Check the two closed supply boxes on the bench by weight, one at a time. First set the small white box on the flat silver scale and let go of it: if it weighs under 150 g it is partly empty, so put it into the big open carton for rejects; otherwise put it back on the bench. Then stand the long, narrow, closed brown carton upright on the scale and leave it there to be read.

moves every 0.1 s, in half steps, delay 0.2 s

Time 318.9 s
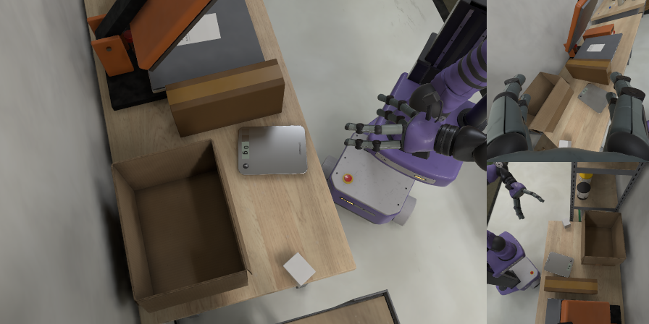C569 R565723357421540547561542567126t518426647i518574647m482574647r482426647e654704401

hold
R498502499494502501500t500506500i500494500m500494500r500506500
R496504495487504505500t500509500i500492500m500492500r500508500
R493512490471510509500t500509503i500486504m500486504r500514504
R487520484456516513500t500499500i500500499m500500499r500500499
R479526478442520516500t500500499i500498499m500498499r500502499
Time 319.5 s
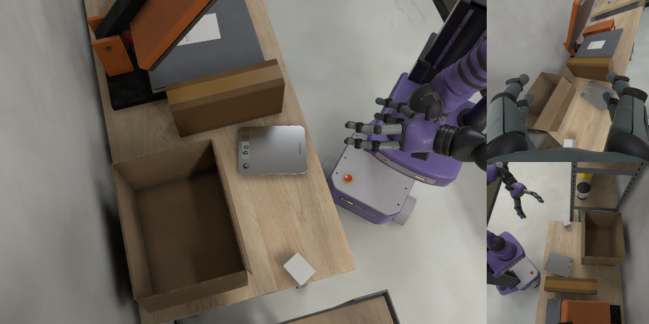C569 R564724356421541546561549562117t518433647i518567647m482567647r482433647e654704400

R475534470434522514500i500501498m500501498r500499498
R471542465429524511500t500503499i500499499m500499499r500501499e488498486
R469548461428524508500t500512502i500483502m500483502r500517502
R470550459429526504500t500524502i500465501m500465501r500535501
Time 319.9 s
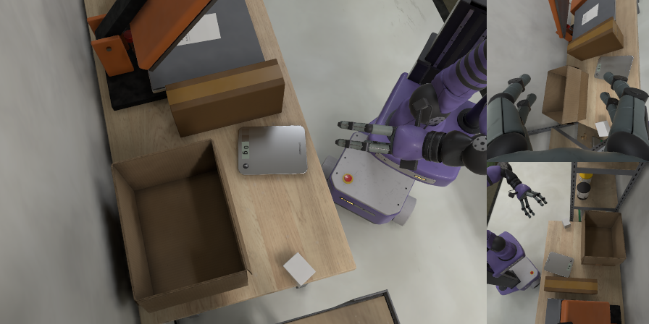C569 R559732349423554535561577516113t518435647i518563647m482563647r482437647e651703398

R471550462427530500500t500498499i500504499m500504499r500496499
R471550462427532495500
R472550463430534495500
R474552464433538491500
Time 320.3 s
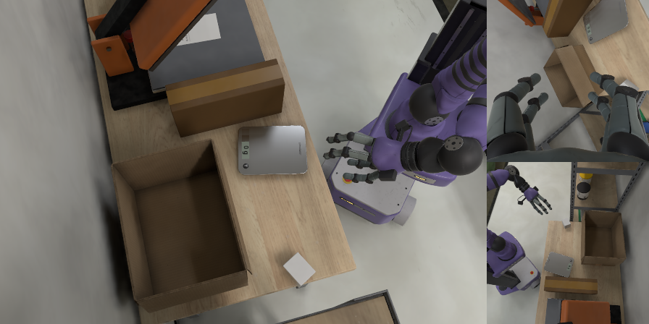C569 R553743341428567520559573465088t518445648i518549649m482549649r482451649e646702396

R475552465433538487500t500499500
R477550467436540484500
R479550468438542480500
R479552468439544476500
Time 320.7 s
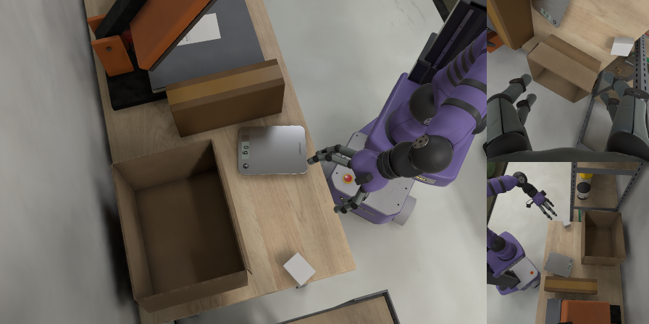C569 R547755332438578502545538420111t518436646i518564647m482563647r482437647e640701396

R480552469441544473500
R482550470446546472500
R484550471450548470500
R485552472453550469500
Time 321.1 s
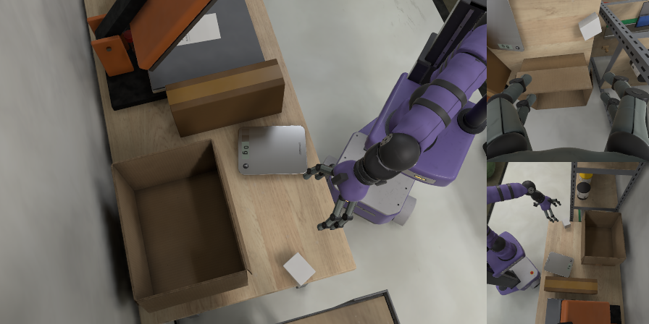C569 R543768324453586482510485402111t518436647i518564646m482564646r482436646e627700396

R487554474458554470500
R490552473464556472500
R491552474467558474500e446508501
R494552474470560476500e449510496
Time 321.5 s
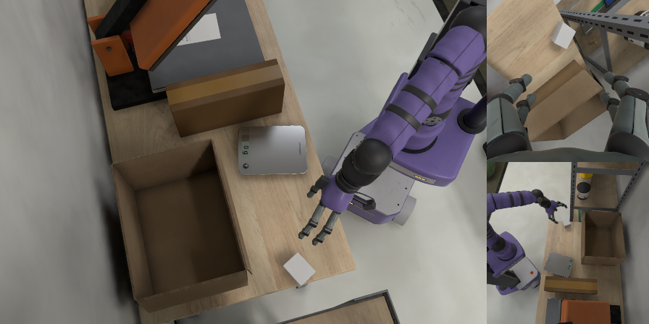C569 R540779318462588471470459414111t518436647i518564646m482564646r482436646e618701396

R495552477472562478500
R497552476473564479500
R499552477475564477500
R499552477475564477500
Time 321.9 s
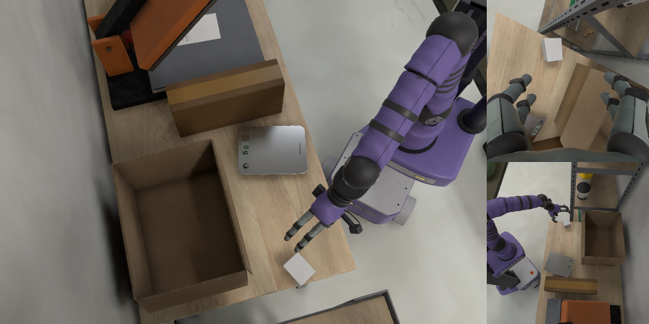C569 R539791312464588469428452449111t518436647i518564646m482564646r482436646e607703395

R499552480473564479500
R503552482473562479500
R504552483473562479500
R504554483473564479500
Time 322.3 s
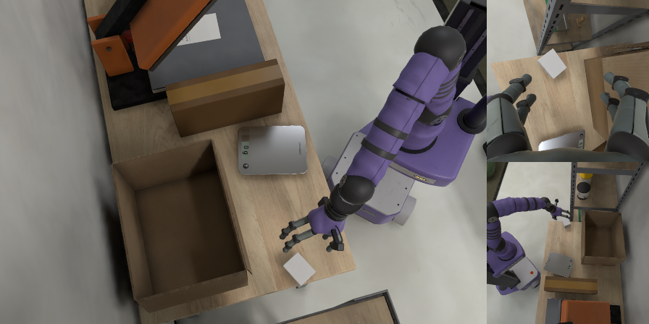C569 R539803307464588469408462499111t518436647i518564646m482564646r482436646e601706388

R507552483473562479500
R508548486476558478500
R508546489479552481500
R507540490483542486500
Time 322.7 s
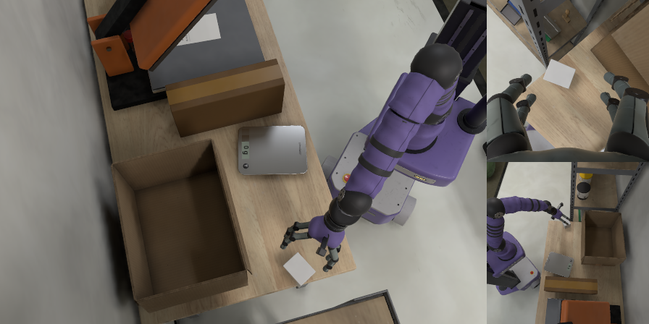C569 R540815303464588468414483549111t518436647i518564646m482564646r482436646e599709380

R509534491487532491500
R507526493492520494500
R505520496495510497500
R503512500497506498500
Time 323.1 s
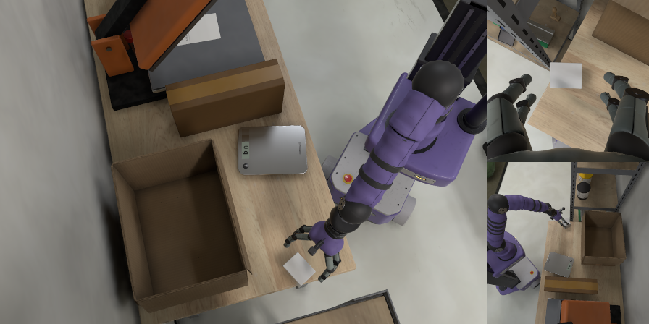C569 R542823301464588469431498573111t518436647i518564646m482564646r482436646e599711371

R503506500
hold
hold
R498502499t500502500i500499500m500499500r500501500
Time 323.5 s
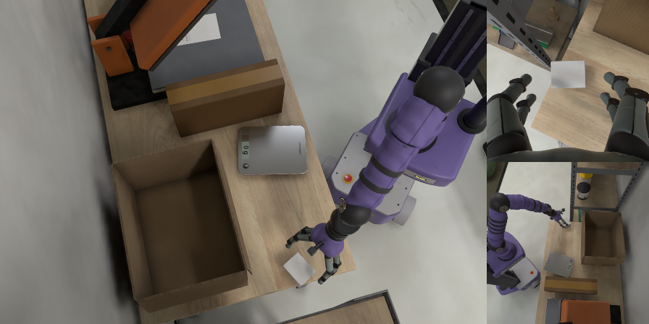C569 R542826301464588468434500575111t518436647i518564646m482564646r482436646e600712368

R493512495t500507500i500493500m500493500r500507500e486508492
R489526492t500510500i500488500m500488500r500512500
R484542488t500503501i500494501m500494501r500506501
R482550484t500514501i500479501m500479501r500521501
R482546484t500499500i500497500m500497500r500503500
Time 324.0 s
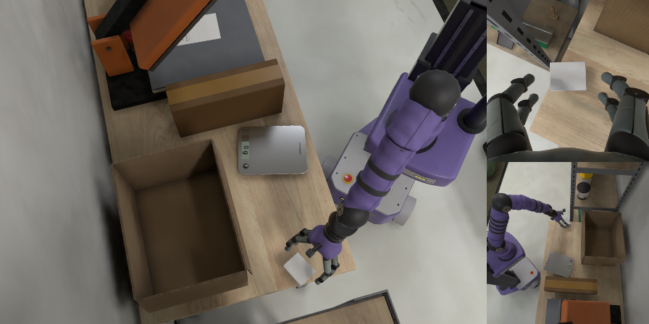C569 R541829300464588469434500576099t518443647i518557646m482557646r482443646e597714366

R485536490t500499499
R489526492t500498499i500507499m500507499
R493518495
R497510498
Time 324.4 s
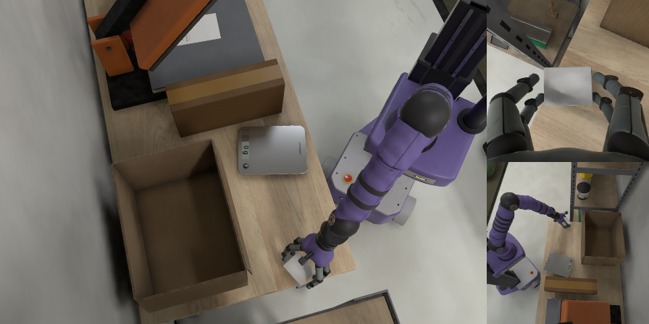C569 R537839297464588468434500575086t518446647i518548647m482548647r482452647e593720358

Rr500499500
hold
hold
Rt500504500i500497500m500497500r500503500
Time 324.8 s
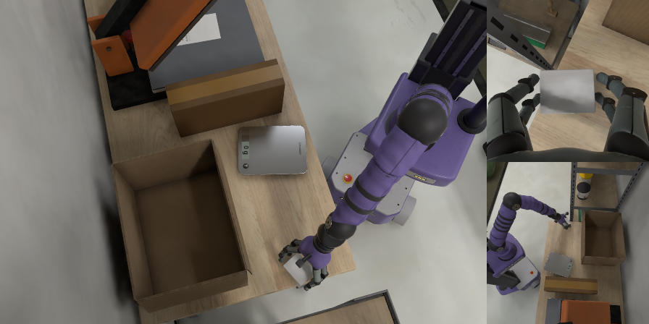C569 R536842296464588468434500575088t518448647i518552647m482552647r482448647e593722355

Rt500505500i500495500m500495500r500505500
Ri500495500m500495500
Ri500495500m500495500r500505500
Rt500501500i500495500m500495500r500505500
Rt500502500i500495500m500495500r500505500
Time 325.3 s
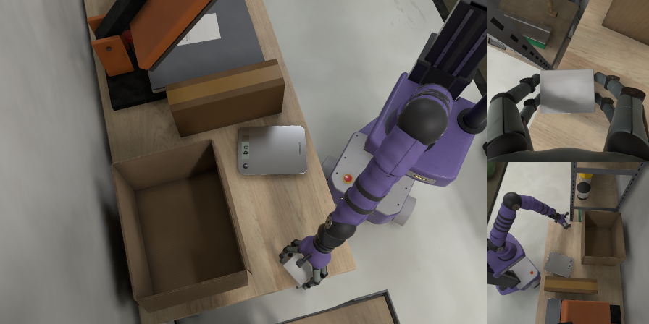C569 R536842296464588468434500575079t518453647i518547647m482547647r482453647e593722355

Rt500503500i500495500m500495500r500505500
Rt500503500i500499500m500499500r500499500
Rt500499500r500501500
Rt500503500i500494500m500494500r500507500
Rt500507500i500488499m500488499r500513499
Rt500510499i500484498m500484498r500516498
R500496500
R500482500i500486499m500486499
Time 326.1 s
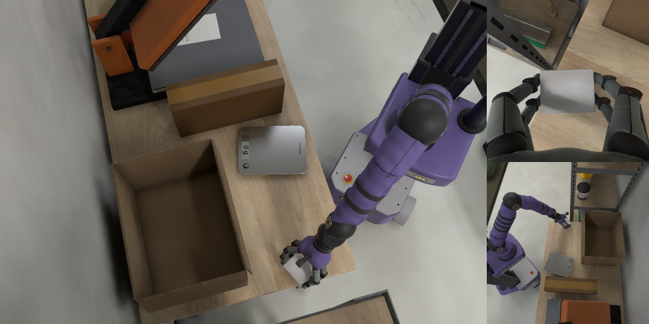C569 R536842296464588468434500575070t518456647i518542646m482542646r482457647e593722355

R499464504
R498448520500502500500
R496444544500506500500
R492464573500512500500
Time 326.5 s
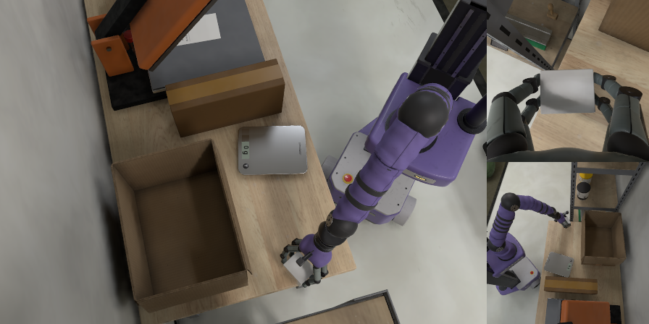C569 R536835298464588469435500576070t518456646i518542647m482542646r482457646e593718361

R488488592501514498500
R488500600501514498500
R486500603500516500500
R487500601500516500500
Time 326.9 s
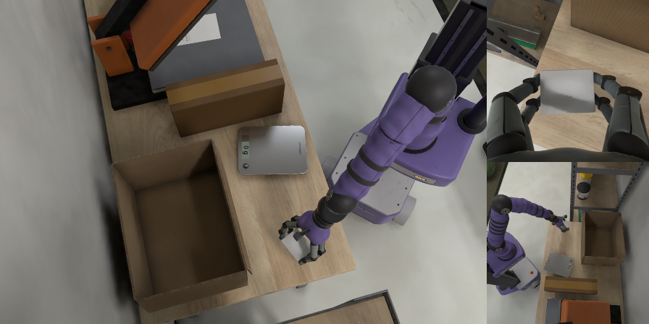C569 R534830314462588472441500581070t518456646i518542647m482542646r482457646e596713370

R487500601500516500500
R487500601502516501500
R489500602502516501500
R487500601501516498500
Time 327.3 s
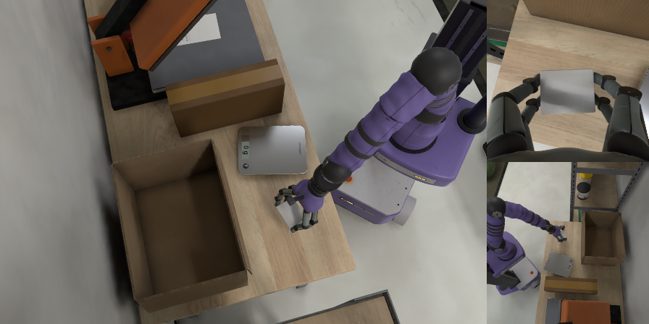C569 R531830337458588476452500588070t518456646i518542647m482542646r482457646e598709378

R486500603501514498500
R486500603500514500500
R488498600500516500500
R488500597502516501500
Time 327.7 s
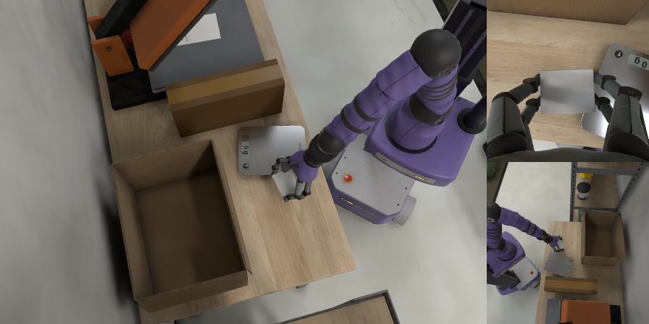C569 R527831363456588482464500593070t518456646i518542647m482542646r482457646e598706390

R490500591502514501500
R492498577501512498500
R491498565500510500500
R492500549500508500500
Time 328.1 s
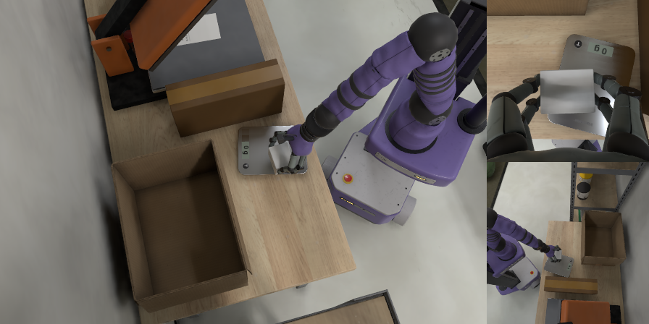C569 R525831383454588488474500597070t518456646i518542647m482542646r482457646e598706399

R496500534
R497498518500502500500
R499498504
hold
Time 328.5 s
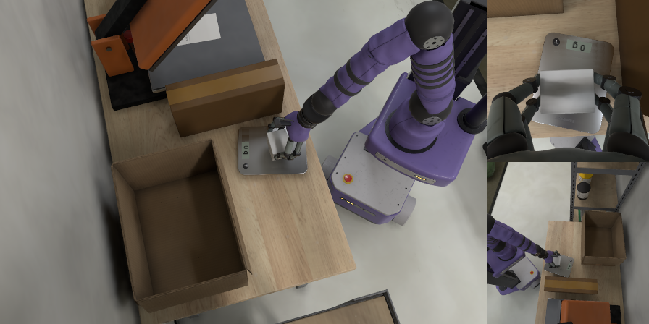C569 R524831391454588489478500597070t518456646i518542647m482542646r482457646e597706404

hold
R499510502
R499520502
R500522503
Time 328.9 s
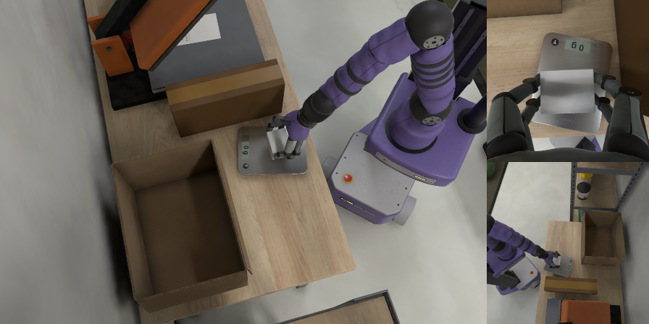C569 R524831391454588489478500597070t518456646i518542647m482542646r482457646e597706404

R501520506
R499516504
R499512502
hold
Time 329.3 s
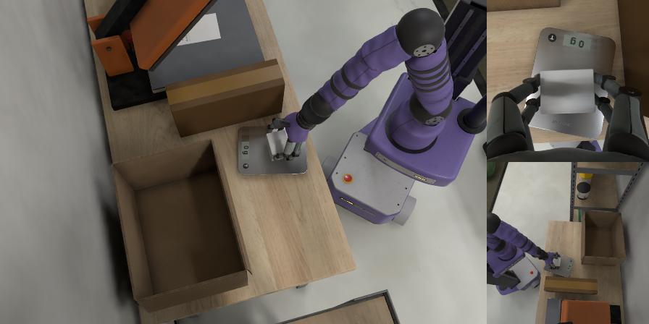C569 R524836392454588489478500597070t518456646i518542647m482542646r482457646e593707401

R502500501
hold
hold
R500502500t500506500i500490499m500489499r500511499
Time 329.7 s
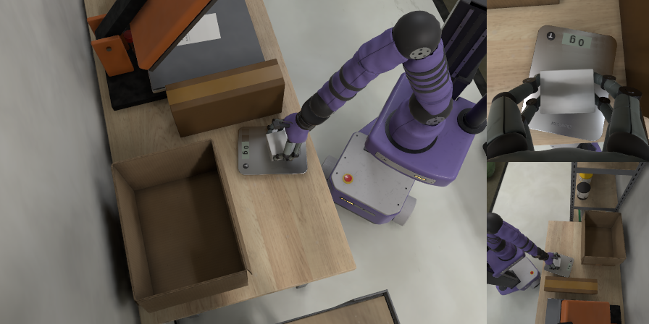C569 R524837392454588489478500597070t518456646i518542647m482542646r482457646e591708400

R500504500t500502500i500496500m500496500r500504500
Rt500499500i500501500m500501500r500499500
Rt500499500i500501500m500501500r500499500
Rt500498500i500502500m500502500r500498500
Rt500498500i500502500m500502500r500498500
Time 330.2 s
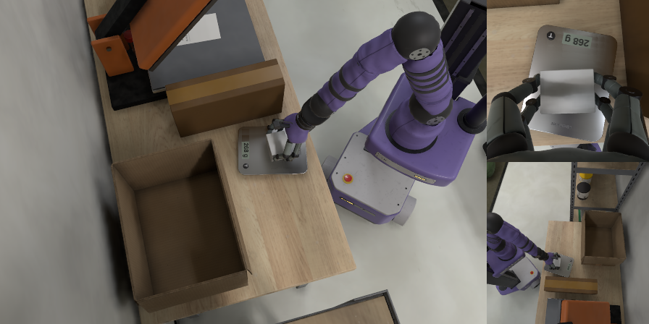C569 R524837392453588489478500597072t518455646i518543647m482543647r482456646e591708399

Rt500495500i500506500m500506500r500495500
R502498501t500490500i500511500m500511500r500490500
R509484501t500487500i500514500m500514500r500486500
R515470503i500511500r500490500
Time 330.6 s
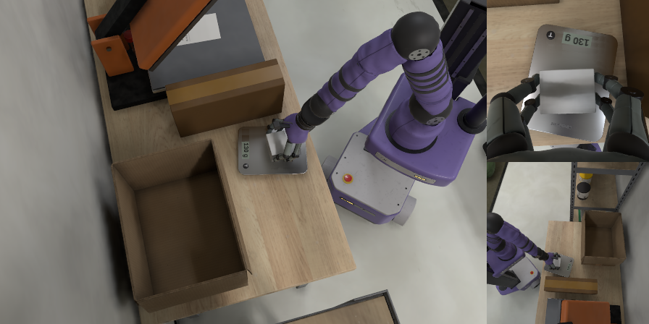C569 R524838392454588489478500597081t518451647i518548647m482548647r482452647e591708399

R517464504
R515468503r500498500
R516470502
R513472502
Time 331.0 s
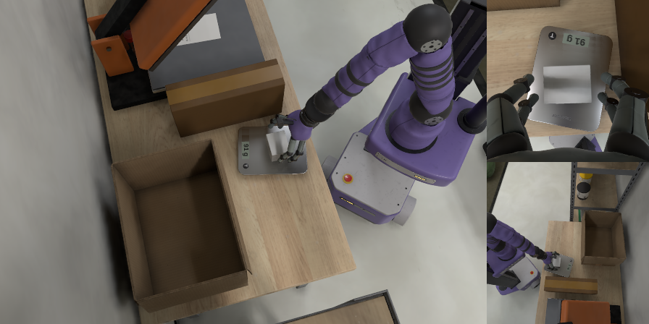C569 R527831393453588490478500598104t518440647i518560647m482560647r482440647e600705404

R510476503
R506486502
hold
hold
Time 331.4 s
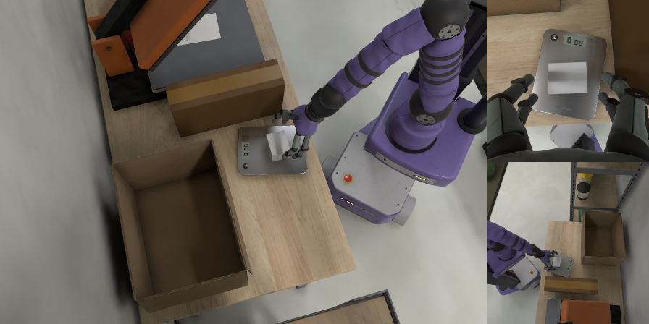C569 R529826393453588490478500598105t518439647i518560647m482560647r482440647e606703410

R500500500
hold
hold
R494510498501500496500t500503500i500499500m500498500r500501500
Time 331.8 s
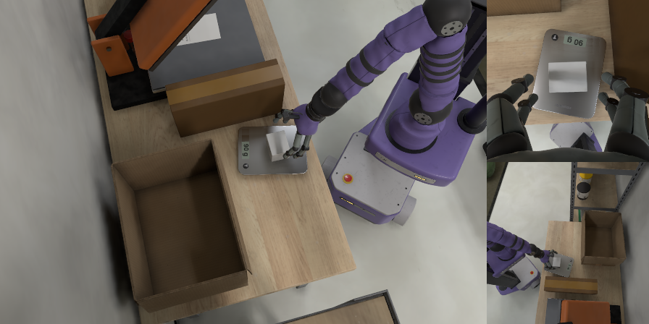C569 R530825393454588490478500597105t518439647i518560647m482560647r482440647e606703410

R487520498503500490500t500507500i500496500m500495500r500505500e462514529
R481528496504500483500t500506500e447522543
R480532498504500481500t500503500i500495500m500495500r500505500e438528542
R482532494503500482500t500501500i500495500m500496500r500505500e441528534
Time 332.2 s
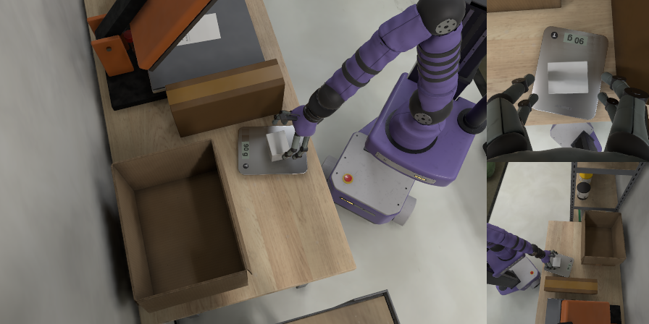C569 R528828393457590490478500597101t518443647i518559647m482558647r482441647e602705413

R483526496503500485500
R490518497503500490500t500502500i500497500
R494512498503500492500t500501500i500496500m500495500r500504500
R497506500501500496500t500505500i500490500m500489500r500510500
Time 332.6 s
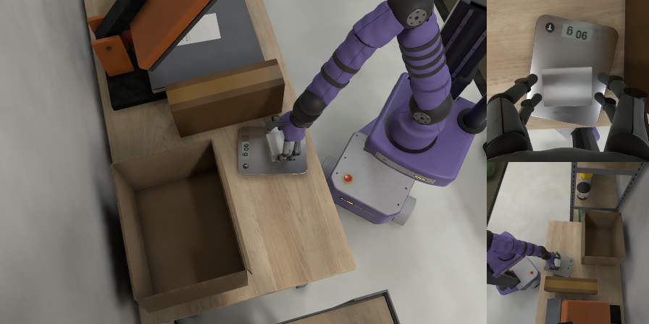C569 R524835392470595493478500597092t518446647i518553647m482553647r482447647e590711421

Rt500499500i500499500m500499500r500501500
Rt500500501i500503500m500504500r500497500
Rt500499500
Rt500503500i500497500m500496500r500503500
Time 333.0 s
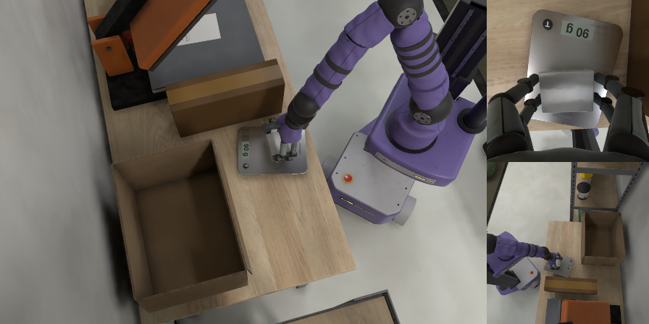C569 R524837392473596494478500597082t518449647i518547647m482546647r482453647e587713423

R500500500t500507500m500495500
Rt500507500m500495500r500505500
Rt500504500i500495500m500495500r500505500
Ri500495500m500495500r500505500
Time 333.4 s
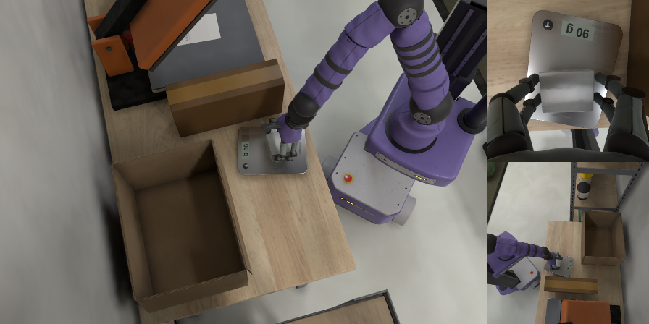C569 R524837392473596494478500597079t518452647i518547647m482547647r482453647e587713423

Rt500501500i500495500m500495500r500505500
Rt500502500i500499500m500501500r500499500
Rt500504500m500501500
Rt500501500i500497500m500497500r500503500
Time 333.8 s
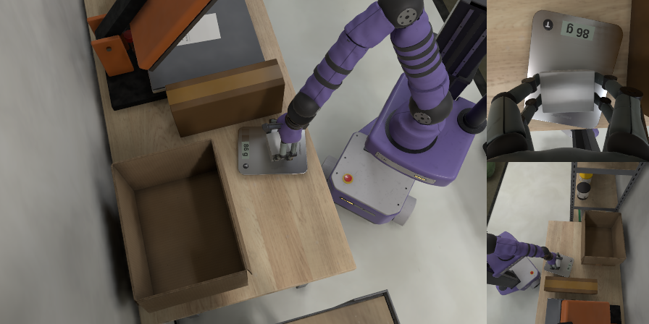C569 R524837392473596494478500597073t518455647i518544647m482544647r482456647e587713423

Rt500504499i500491499m500491499r500509499
Rt500508500i500485499m500485499r500515499
Rt500509499i500485498m500485498
R500496500m500486499r500515499
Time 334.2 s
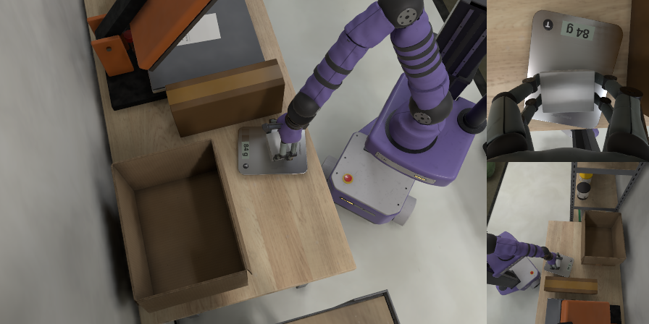C569 R524837392473596494478500597072t518455647i518543647m482544647r482456647e587713423

R500480500m500487499
R498460499i500487499
R495434497499500502500
R490412490495500504500
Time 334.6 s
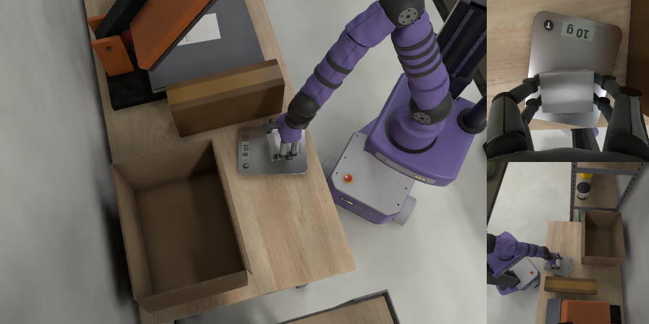C569 R524835392473596494478500597070t518456646i518542646m482542646r482457647e588712423

R482404480493500507500e557482509
R472404470487500511500e546488508
R463406466486500512500e534490504
R459410461486500512500
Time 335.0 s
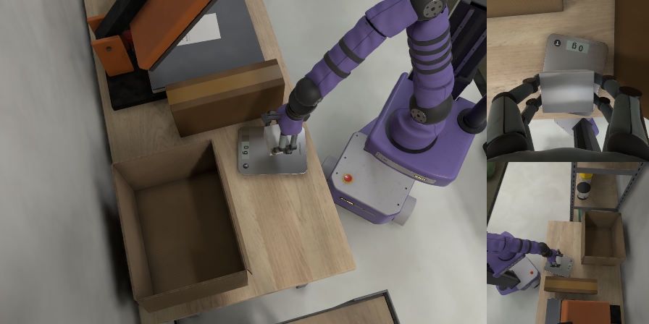C569 R521817389470595491478502597070t518456646i518542646m482542646r482457647e600708424

R452416456485500514500
R448418456488500514500
R444422455489500512500
R440426450489498512500e472510502
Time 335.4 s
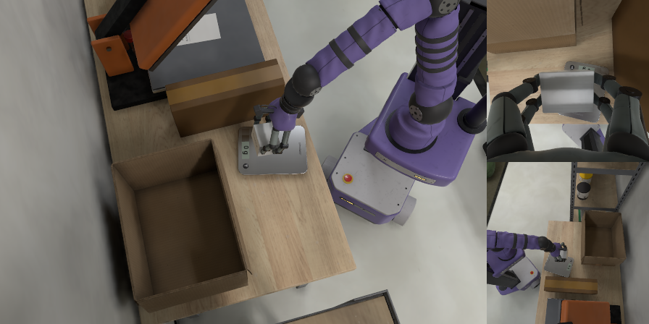C569 R512797380461590481477511597070t518456646i518542646m482542646r482457647e605706425

R435434449492500511500e457514499
R430440450496500509500
R423448446499500509500
R419458445501500508500
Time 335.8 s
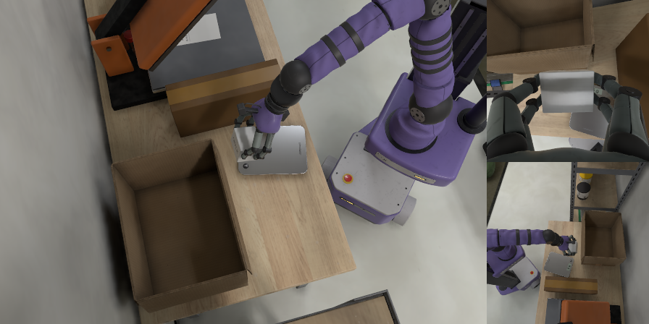C569 R498780369453585474476515596070t518456646i518542646m482542646r482457647e599708424

R416468443504500508500e415538464
R411476442508500506500
R411488446510500503500
R417498448510500503500
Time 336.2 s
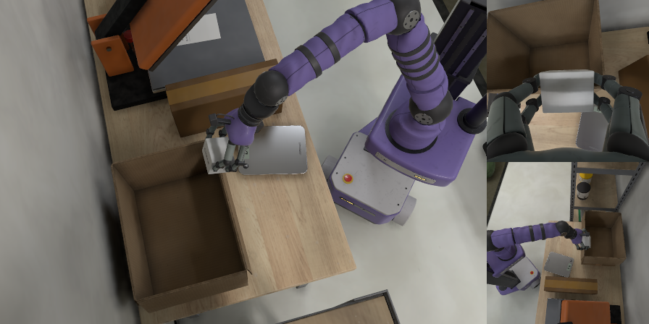C569 R480770357449582475474513596070t518456646i518542646m482542646r482457647e582714418

R426504455512500501500
R439506464512500501500
R454508475509502501500
R467506484506502502500
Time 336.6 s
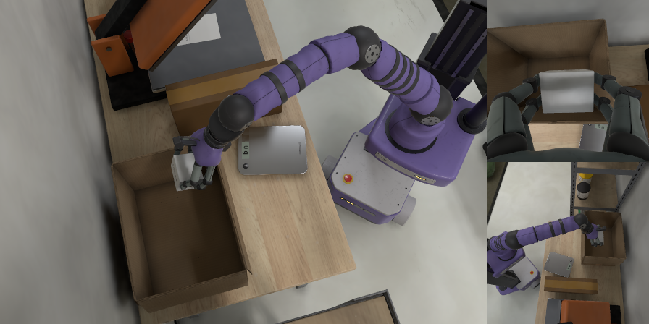C569 R462769346449584482474505596070t518456646i518542646m482542646r482457647e563728402

R484502491
hold
hold
R500498500
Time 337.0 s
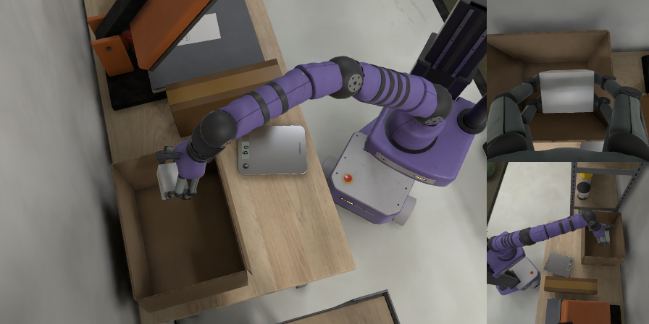C569 R454771341449585487475500597070t518456646i518542646m482542646r482457647e556737391

hold
R500502500
R498514499
R497532498
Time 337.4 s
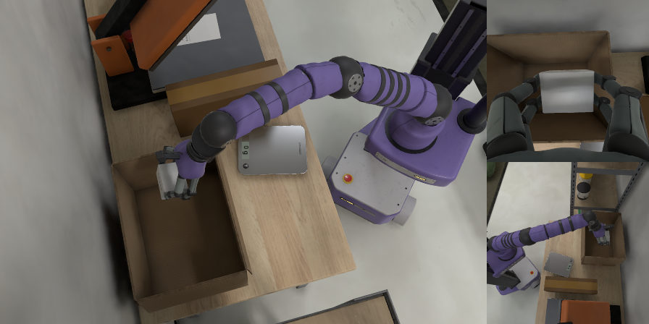C569 R454771342448585487475500597070t518456646i518542646m482542646r482457647e556737391

R492558497e488510514
R489580495e484518516
R491594496501498498500e484520513
R495596497502498497500e484522508
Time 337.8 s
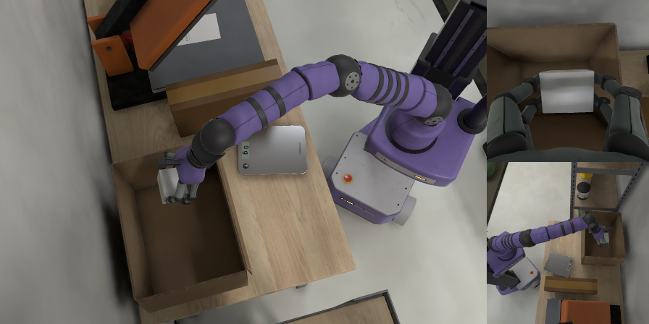C569 R452784341449585487475500597070t518456646i518542646m482542646r482457647e554739394

R498596499501500496500e480524503
R500594500500500493500e480530503
R500586500501500491500e476536495
R499578502503500490500e475540490
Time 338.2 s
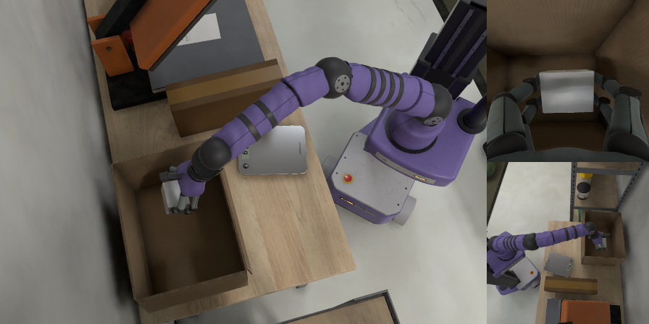C569 R452803340451586487474500597070t518456646i518542646m482542646r482457647e551743395

R500572500504500488500e476544485
R500568500504500488500e476548485
R500560500504500488500
R500554500504500488500
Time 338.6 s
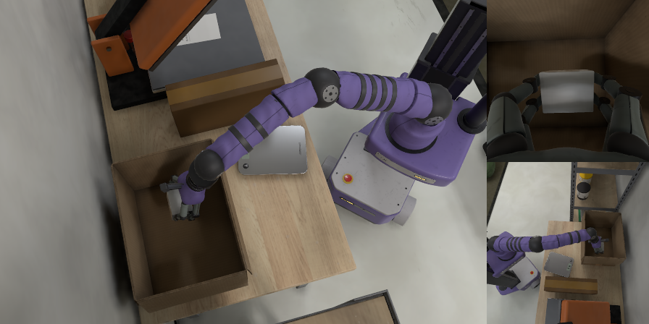C569 R452823340460591490474500597070t518456646i518542646m482542646r482457647e545755393

R500546500504500488500
R500542500503500490500
R500534500501500491500
R500528500502500494500
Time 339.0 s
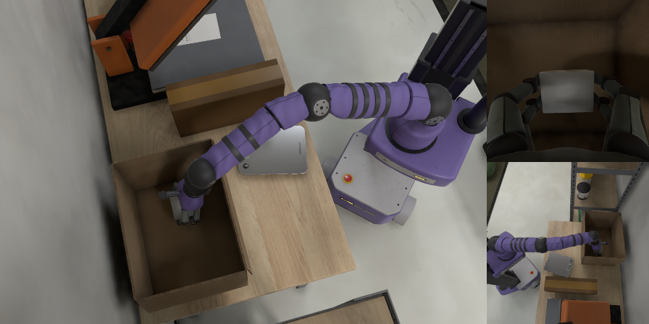C569 R452834340469595492474500597070t518456646i518542646m482542646r482457647e542765388

R498520499502500494500
R500514500
R500508500
hold
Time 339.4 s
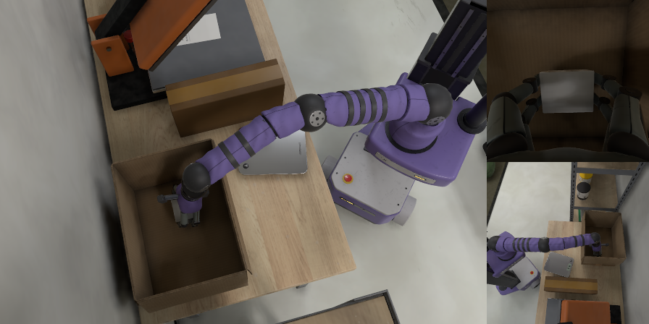C569 R451839340473596493474500597070t518456646i518542646m482542646r482457647e541770385

hold
R500500500t500506500i500490499m500490499r500511499
R500502500t500502500i500497500m500497500r500504500
Rt500499500i500501500m500501500r500499500
Rt500499500i500501500m500501500r500499500
R500502500t500498500i500501500m500502500r500498500
Rt500498500i500502500m500502500r500498500
Rt500495500i500507500m500506500r500495500
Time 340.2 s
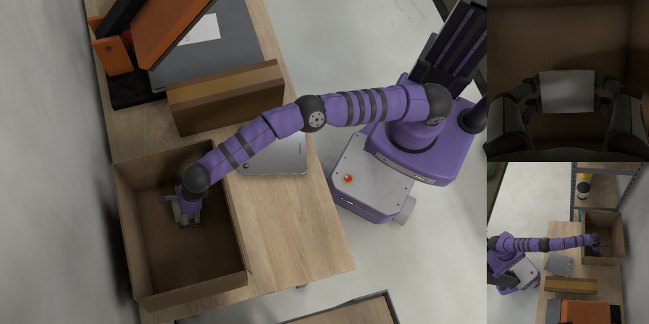C569 R452840340473596493474500597073t518455646i518544647m482544646r482455646e541771385

Rt500490500i500512500m500511500r500490500
Rt500486500i500515500m500515500r500485500
Rt500484500i500517500m500517500r500483500
R500492500t500482500i500517500m500518500r500482500
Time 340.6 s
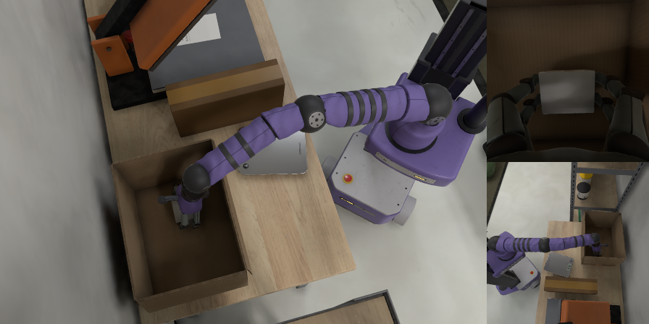C569 R452840340473596493474500597090t518446647i518553647m482552647r482447647e541771385

R502472501499500504500t500489500i500512500
R502448501496500512500t500495500
R503422502494500518500i500502500
R503406502495500521500e525420537
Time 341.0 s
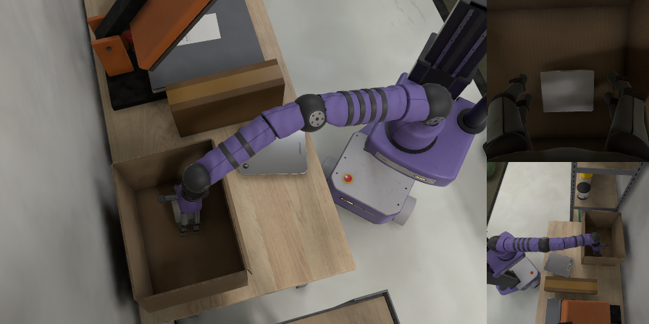C569 R451837340471596493474500597126t518428647i518571647m482572647r482428647e541768386

R502396501495500521500e530426531
R502392501494500518500e531434522
R503390500495500514500e528446512
R503392500497500510500e525458503
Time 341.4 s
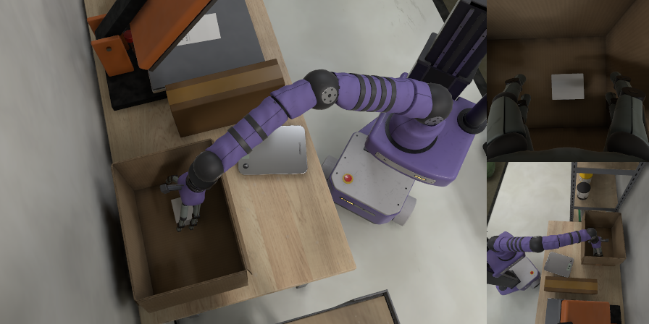C569 R451817340457590489474500597126t518427647i518573647m482573647r482427647e547751394

R502392501498500506500e521470495
R505392503499500504500e519474491
R513396509500502503500e522470493
R531412522503504502500e532456510
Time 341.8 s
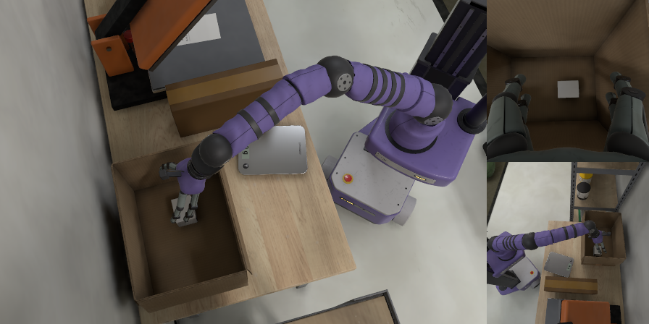C569 R452793340450585487474500597126t518427647i518573647m482573647r482427647e552741395

R555446547510508507500e557428538
R572476568514512508500
R579494576514512508500
R577504574513510506500
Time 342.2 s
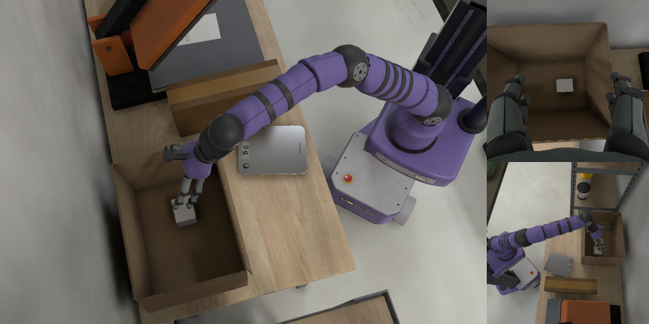C569 R459775346446584492478496597126t518427647i518573647m482573647r482427647e561730398

R575506578512510504500e586440527
R573508581512510504500e584450520
R569510583512510504500e586456514
R565510585509508501500
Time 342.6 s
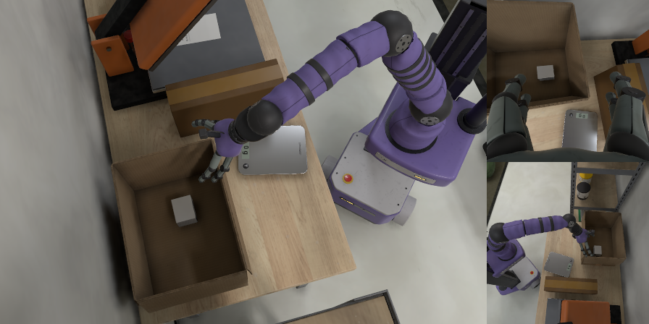C569 R478775366441580506488484598126t518427647i518573647m482573647r482427647e586710407

R560514589506506502500
R553518594504504501500
R546520594501500498500
R535524599498498496500
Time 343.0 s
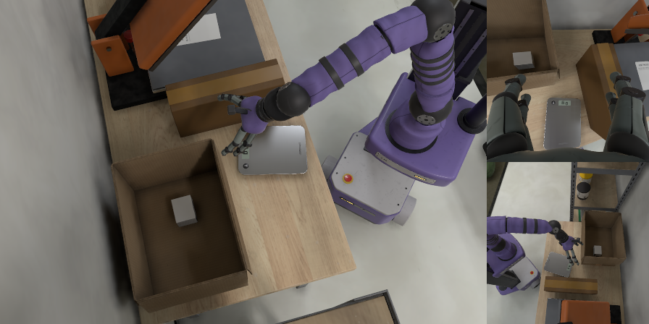C569 R490777383439578514493478597126t518427647i518573647m482573647r482427647e601704408

R523528602495496494500
R512532601489492492500
R495536600484486488500e481512565
R482536591484484488500e466522593
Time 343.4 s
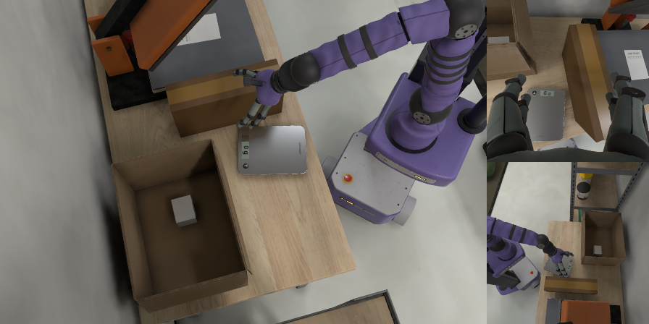C569 R499784408441580510491481598126t518427647i518573647m482573647r482427647e612702410

R475532573484486488500
R476524551485488490500
R481518538489490492500
R487512525492492497500
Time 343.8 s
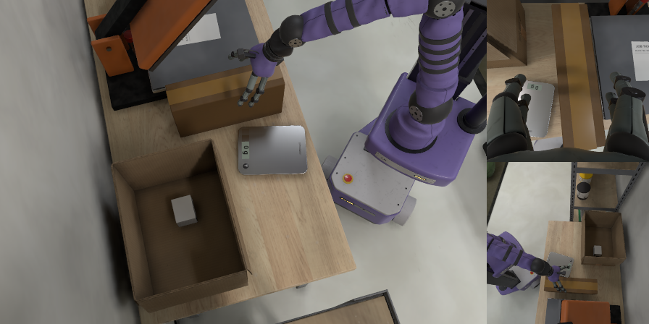C569 R496790424447585495480493598126t518427647i518573647m482573647r482427647e606706425

R493506510
R499502502500500500500
hold
hold
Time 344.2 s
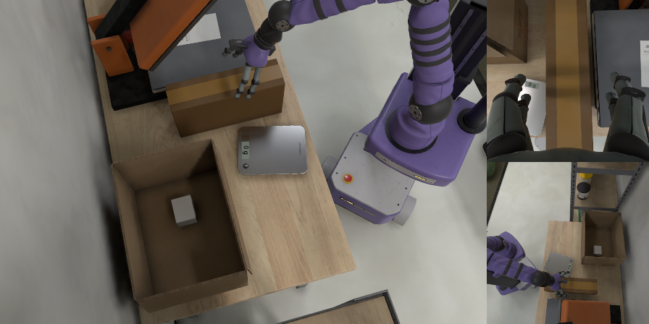C569 R493794430451586487474500597126t518427647i518573647m482573647r482427647e601710436

R492514497t500504500i500496500m500496500r500504500
R482530494t500510500i500490500m500490500r500510500
R473546493t500506501i500498501m500498501r500502501
R470554494t500504501i500493502m500493502r500507502
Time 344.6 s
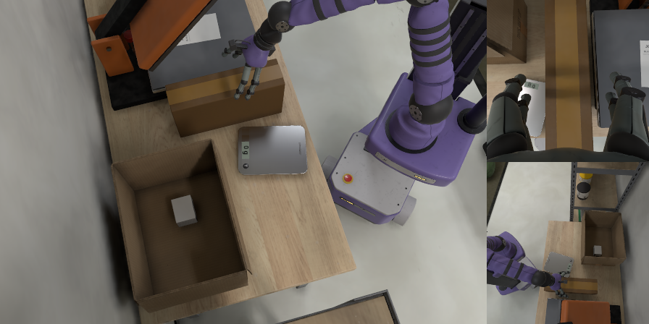C569 R492795429451586488475500597126t518428647i518572647m482572647r482428647e600711436

R473550493t500500499i500497499m500497499r500503499
R477540494500500500500i500498499m500498499r500502499
R485528497t500501499i500500498m500499498r500500498
R488520499i500501500m500501500r500499500
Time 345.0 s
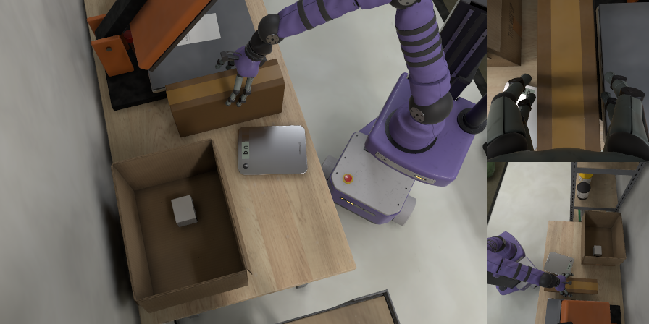C569 R485807428451586487475500597112t518435647i518563648m482563648r482437648e590716438

R494510498t500504501i500493501m500493501r500506501
Rt500501500i500498500m500498500r500502500
Rt500502500i500497500m500497500r500503500
Rt500506501i500493501m500493501r500507501
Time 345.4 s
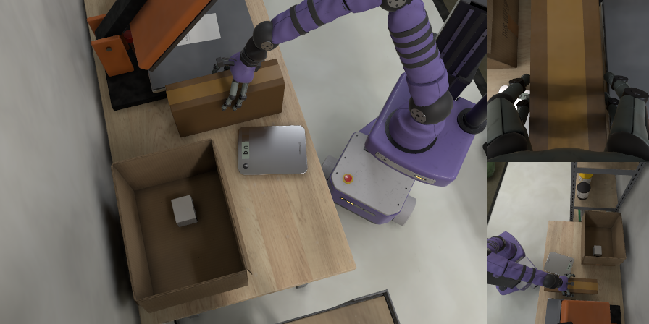C569 R483811427451586487475500597107t518438647i518561647m482561647r482438647e587718439

Rt500503499i500498499m500499499r500502499
Rt500503499i500497499m500497499r500502499
Rt500502499i500498499m500498499r500502499
Rt500503500i500496500m500496500r500504500
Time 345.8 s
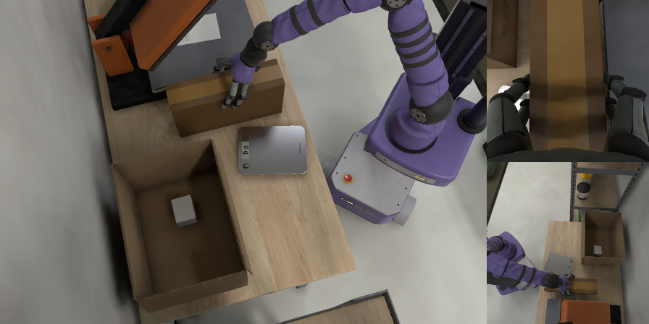C569 R483811427451586487475500597098t518442647i518556648m482556648r482443648e587718439

Rt500504500i500495500m500495500r500505500
Rt500504500i500495500m500495500r500505500
Rt500500501i500499500m500498500r500502500
Rt500508501i500487501m500487501r500513501
Rt500517500i500475499m500475499r500525499
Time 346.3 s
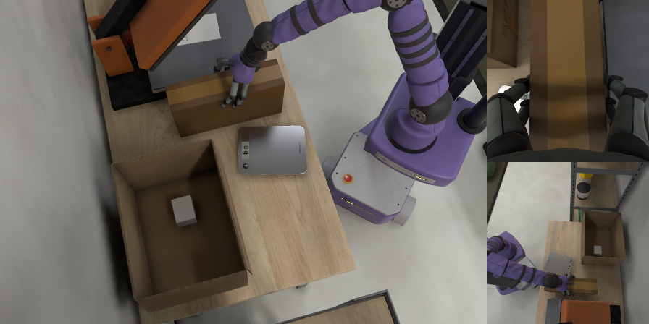C569 R483811427451586487475500597093t518445647i518553647m482553646r482445646e587718439

Rt500522499i500468497m500467497r500533497
R500498500
R500486500r500532498
R500470500e512494504
R504442501499498502500
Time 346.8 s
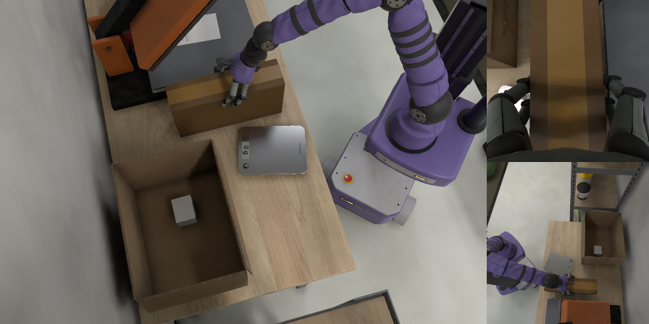C569 R483810427451586487475500597088t518447647i518551647m482551647r482447647e587718438

R512422504499496502500
R541420505500484500500
R568438504500472500500
R583462505499468502500
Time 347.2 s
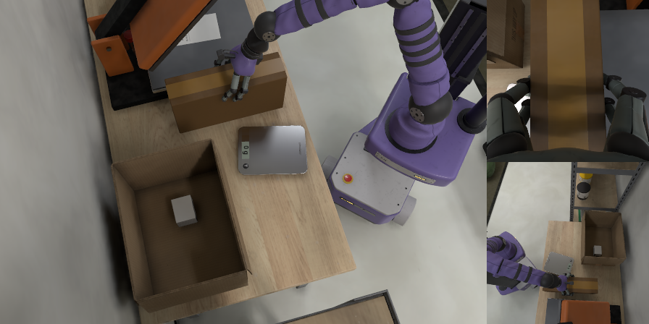C569 R485800427452586486472500596088t518447647i518551647m482551647r482447647e592716439

R582482499500466500500e562494530
R576490493500464500500e554500531
R574494486500464500500
R568492473498464499500
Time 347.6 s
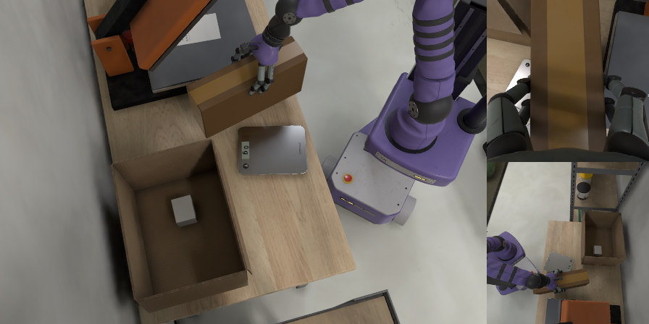C569 R502794427457586475449499586088t518447647i518551647m482551647r482447647e607712443

R562492461498464499500
R555492451498464499500
R548494439498464499500
R535494427498466499500e499508512
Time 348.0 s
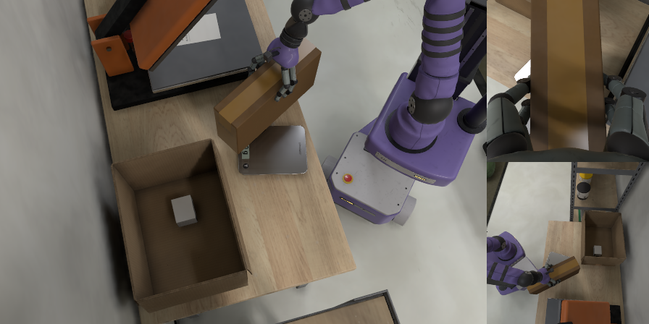C569 R518794419467587463425499566088t518447647i518551647m482551647r482447647e617712447

R525492420498470499500
R516492426499476502500
R510494434499480502500
R504500449500486500500
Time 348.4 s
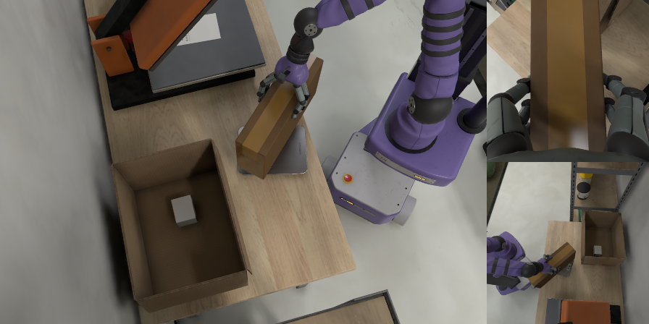C569 R524795403475586456413500549088t518447647i518551647m482551647r482447647e617713448

R501508464500490500500
R501512481
R501510496
R502502501
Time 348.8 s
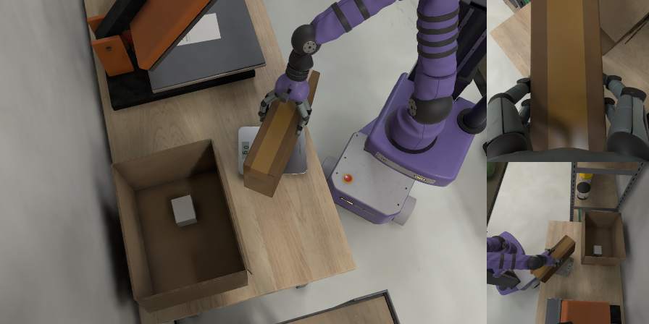C569 R525798392480586454408500539088t518447647i518551647m482551647r482447647e611713447

hold
hold
hold
hold
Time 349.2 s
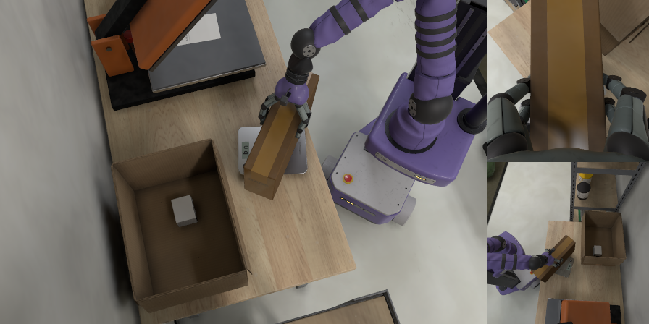C569 R525800392480586454408500540088t518447647i518551647m482551647r482447647e610713447

hold
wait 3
R503500502
R503510502
R502514501
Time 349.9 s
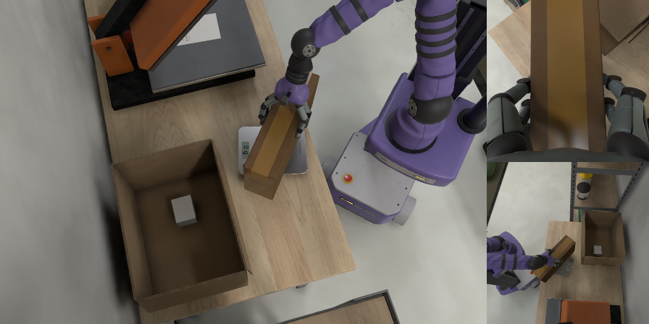C569 R525800392480586454408500540088t518447647i518551647m482551647r482447647e610713447

R500512500
R502508501
R502502504
hold
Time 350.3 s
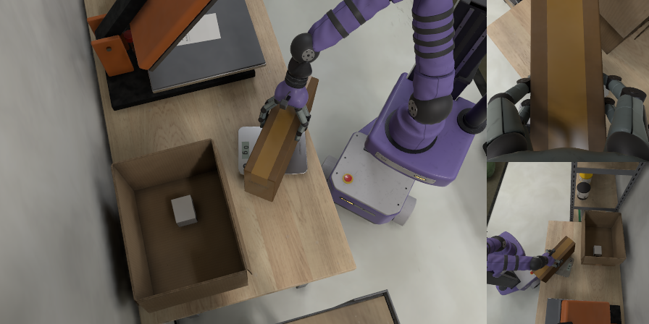C569 R525805392480586454408500540088t518447647i518551647m482551647r482447647e608714448

R502492501
hold
hold
R502500501t500515500i500477499m500476499r500524499
R500502500t500505500i500492500m500492500r500508500
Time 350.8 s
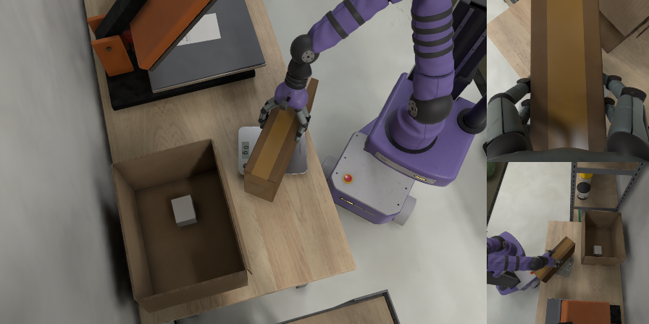C569 R525806392480586454408500540088t518447647i518551647m482551647r482447647e607715448

R502498501t500499500i500501500m500501500r500499500
Rt500499500i500501500m500501500r500499500
Rt500498500i500501500m500501500r500499500
Rt500498500i500501500m500501500r500498500
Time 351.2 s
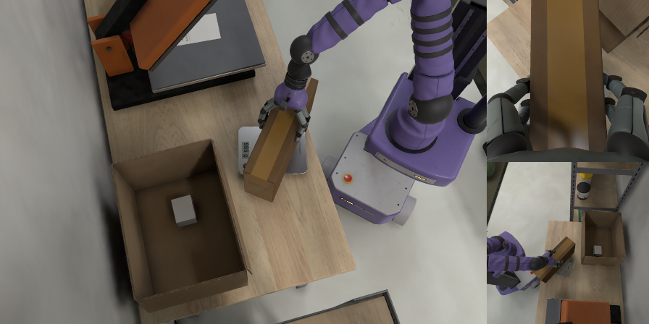C569 R525806392480586454408500540092t518445647i518553647m482553647r482445647e607715448

R502500501t500494500i500505500m500505500r500495500
R502498501t500490500i500512500m500512500r500489500
R502486504t500488500i500516500m500516500r500485500
R504470508t500489500i500513500m500513500r500488500
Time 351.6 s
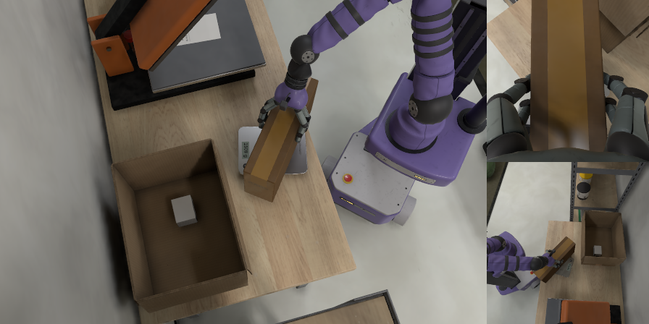C569 R525806392480586454408500540100t518441647i518557647m482557647r482442647e607715448

R506450512r500494500
R508432516r500499500e538490495
R515420520
R521416522
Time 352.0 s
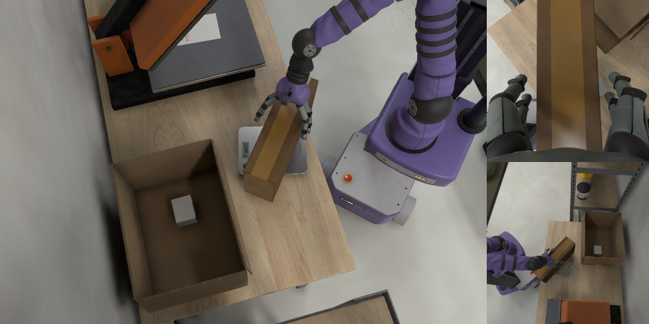C569 R526797394479586454408499540126t518428647i518572647m482572647r482427647e614712447

R526424519
R528434515
R527446514
R524458512
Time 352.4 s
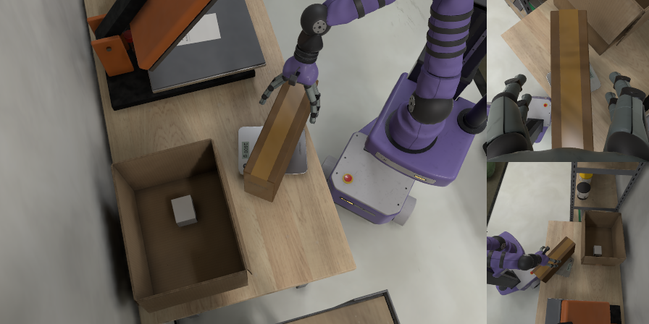C569 R531780398479586454408499540126t518427647i518572647m482572647r482428647e625710444

R517470507e518506513
R511480505e510508517
R505490503e505504511
hold
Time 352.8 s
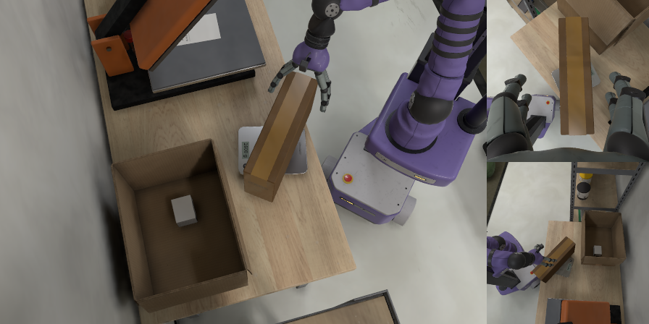C569 R536771400479586454408499540126t518427647i518572647m482572647r482428647e630711446

hold
hold
hold
hold
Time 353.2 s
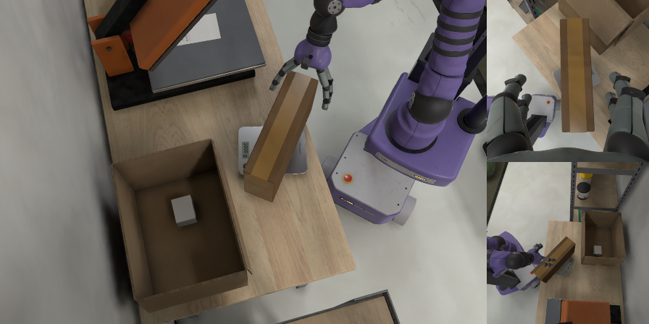C569 R536771401480586454408499540126t518427647i518572647m482572647r482428647e630711447

hold
hold
hold
hold
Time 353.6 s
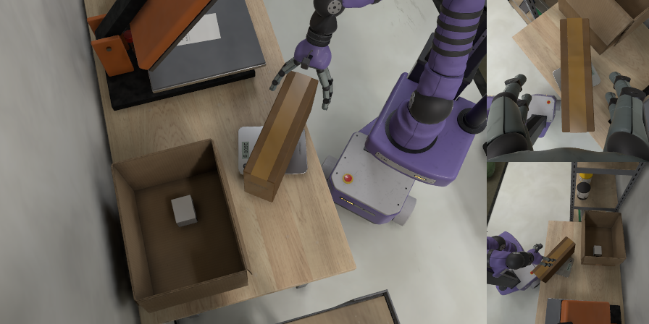C569 R536771401480586454408500540126t518427647i518572647m482572647r482428647e630711447

hold
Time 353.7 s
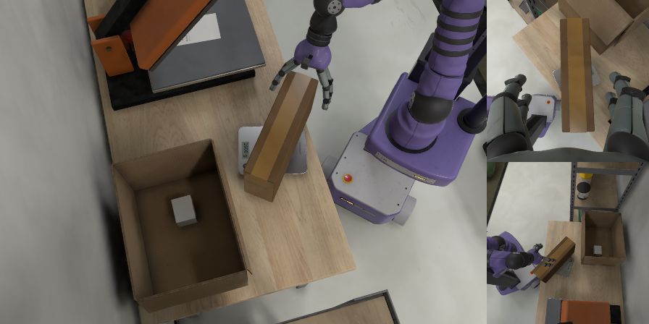C569 R536771401480586454408500540126t518427647i518572647m482572647r482428647e630711447

hold
hold
hold
hold
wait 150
done
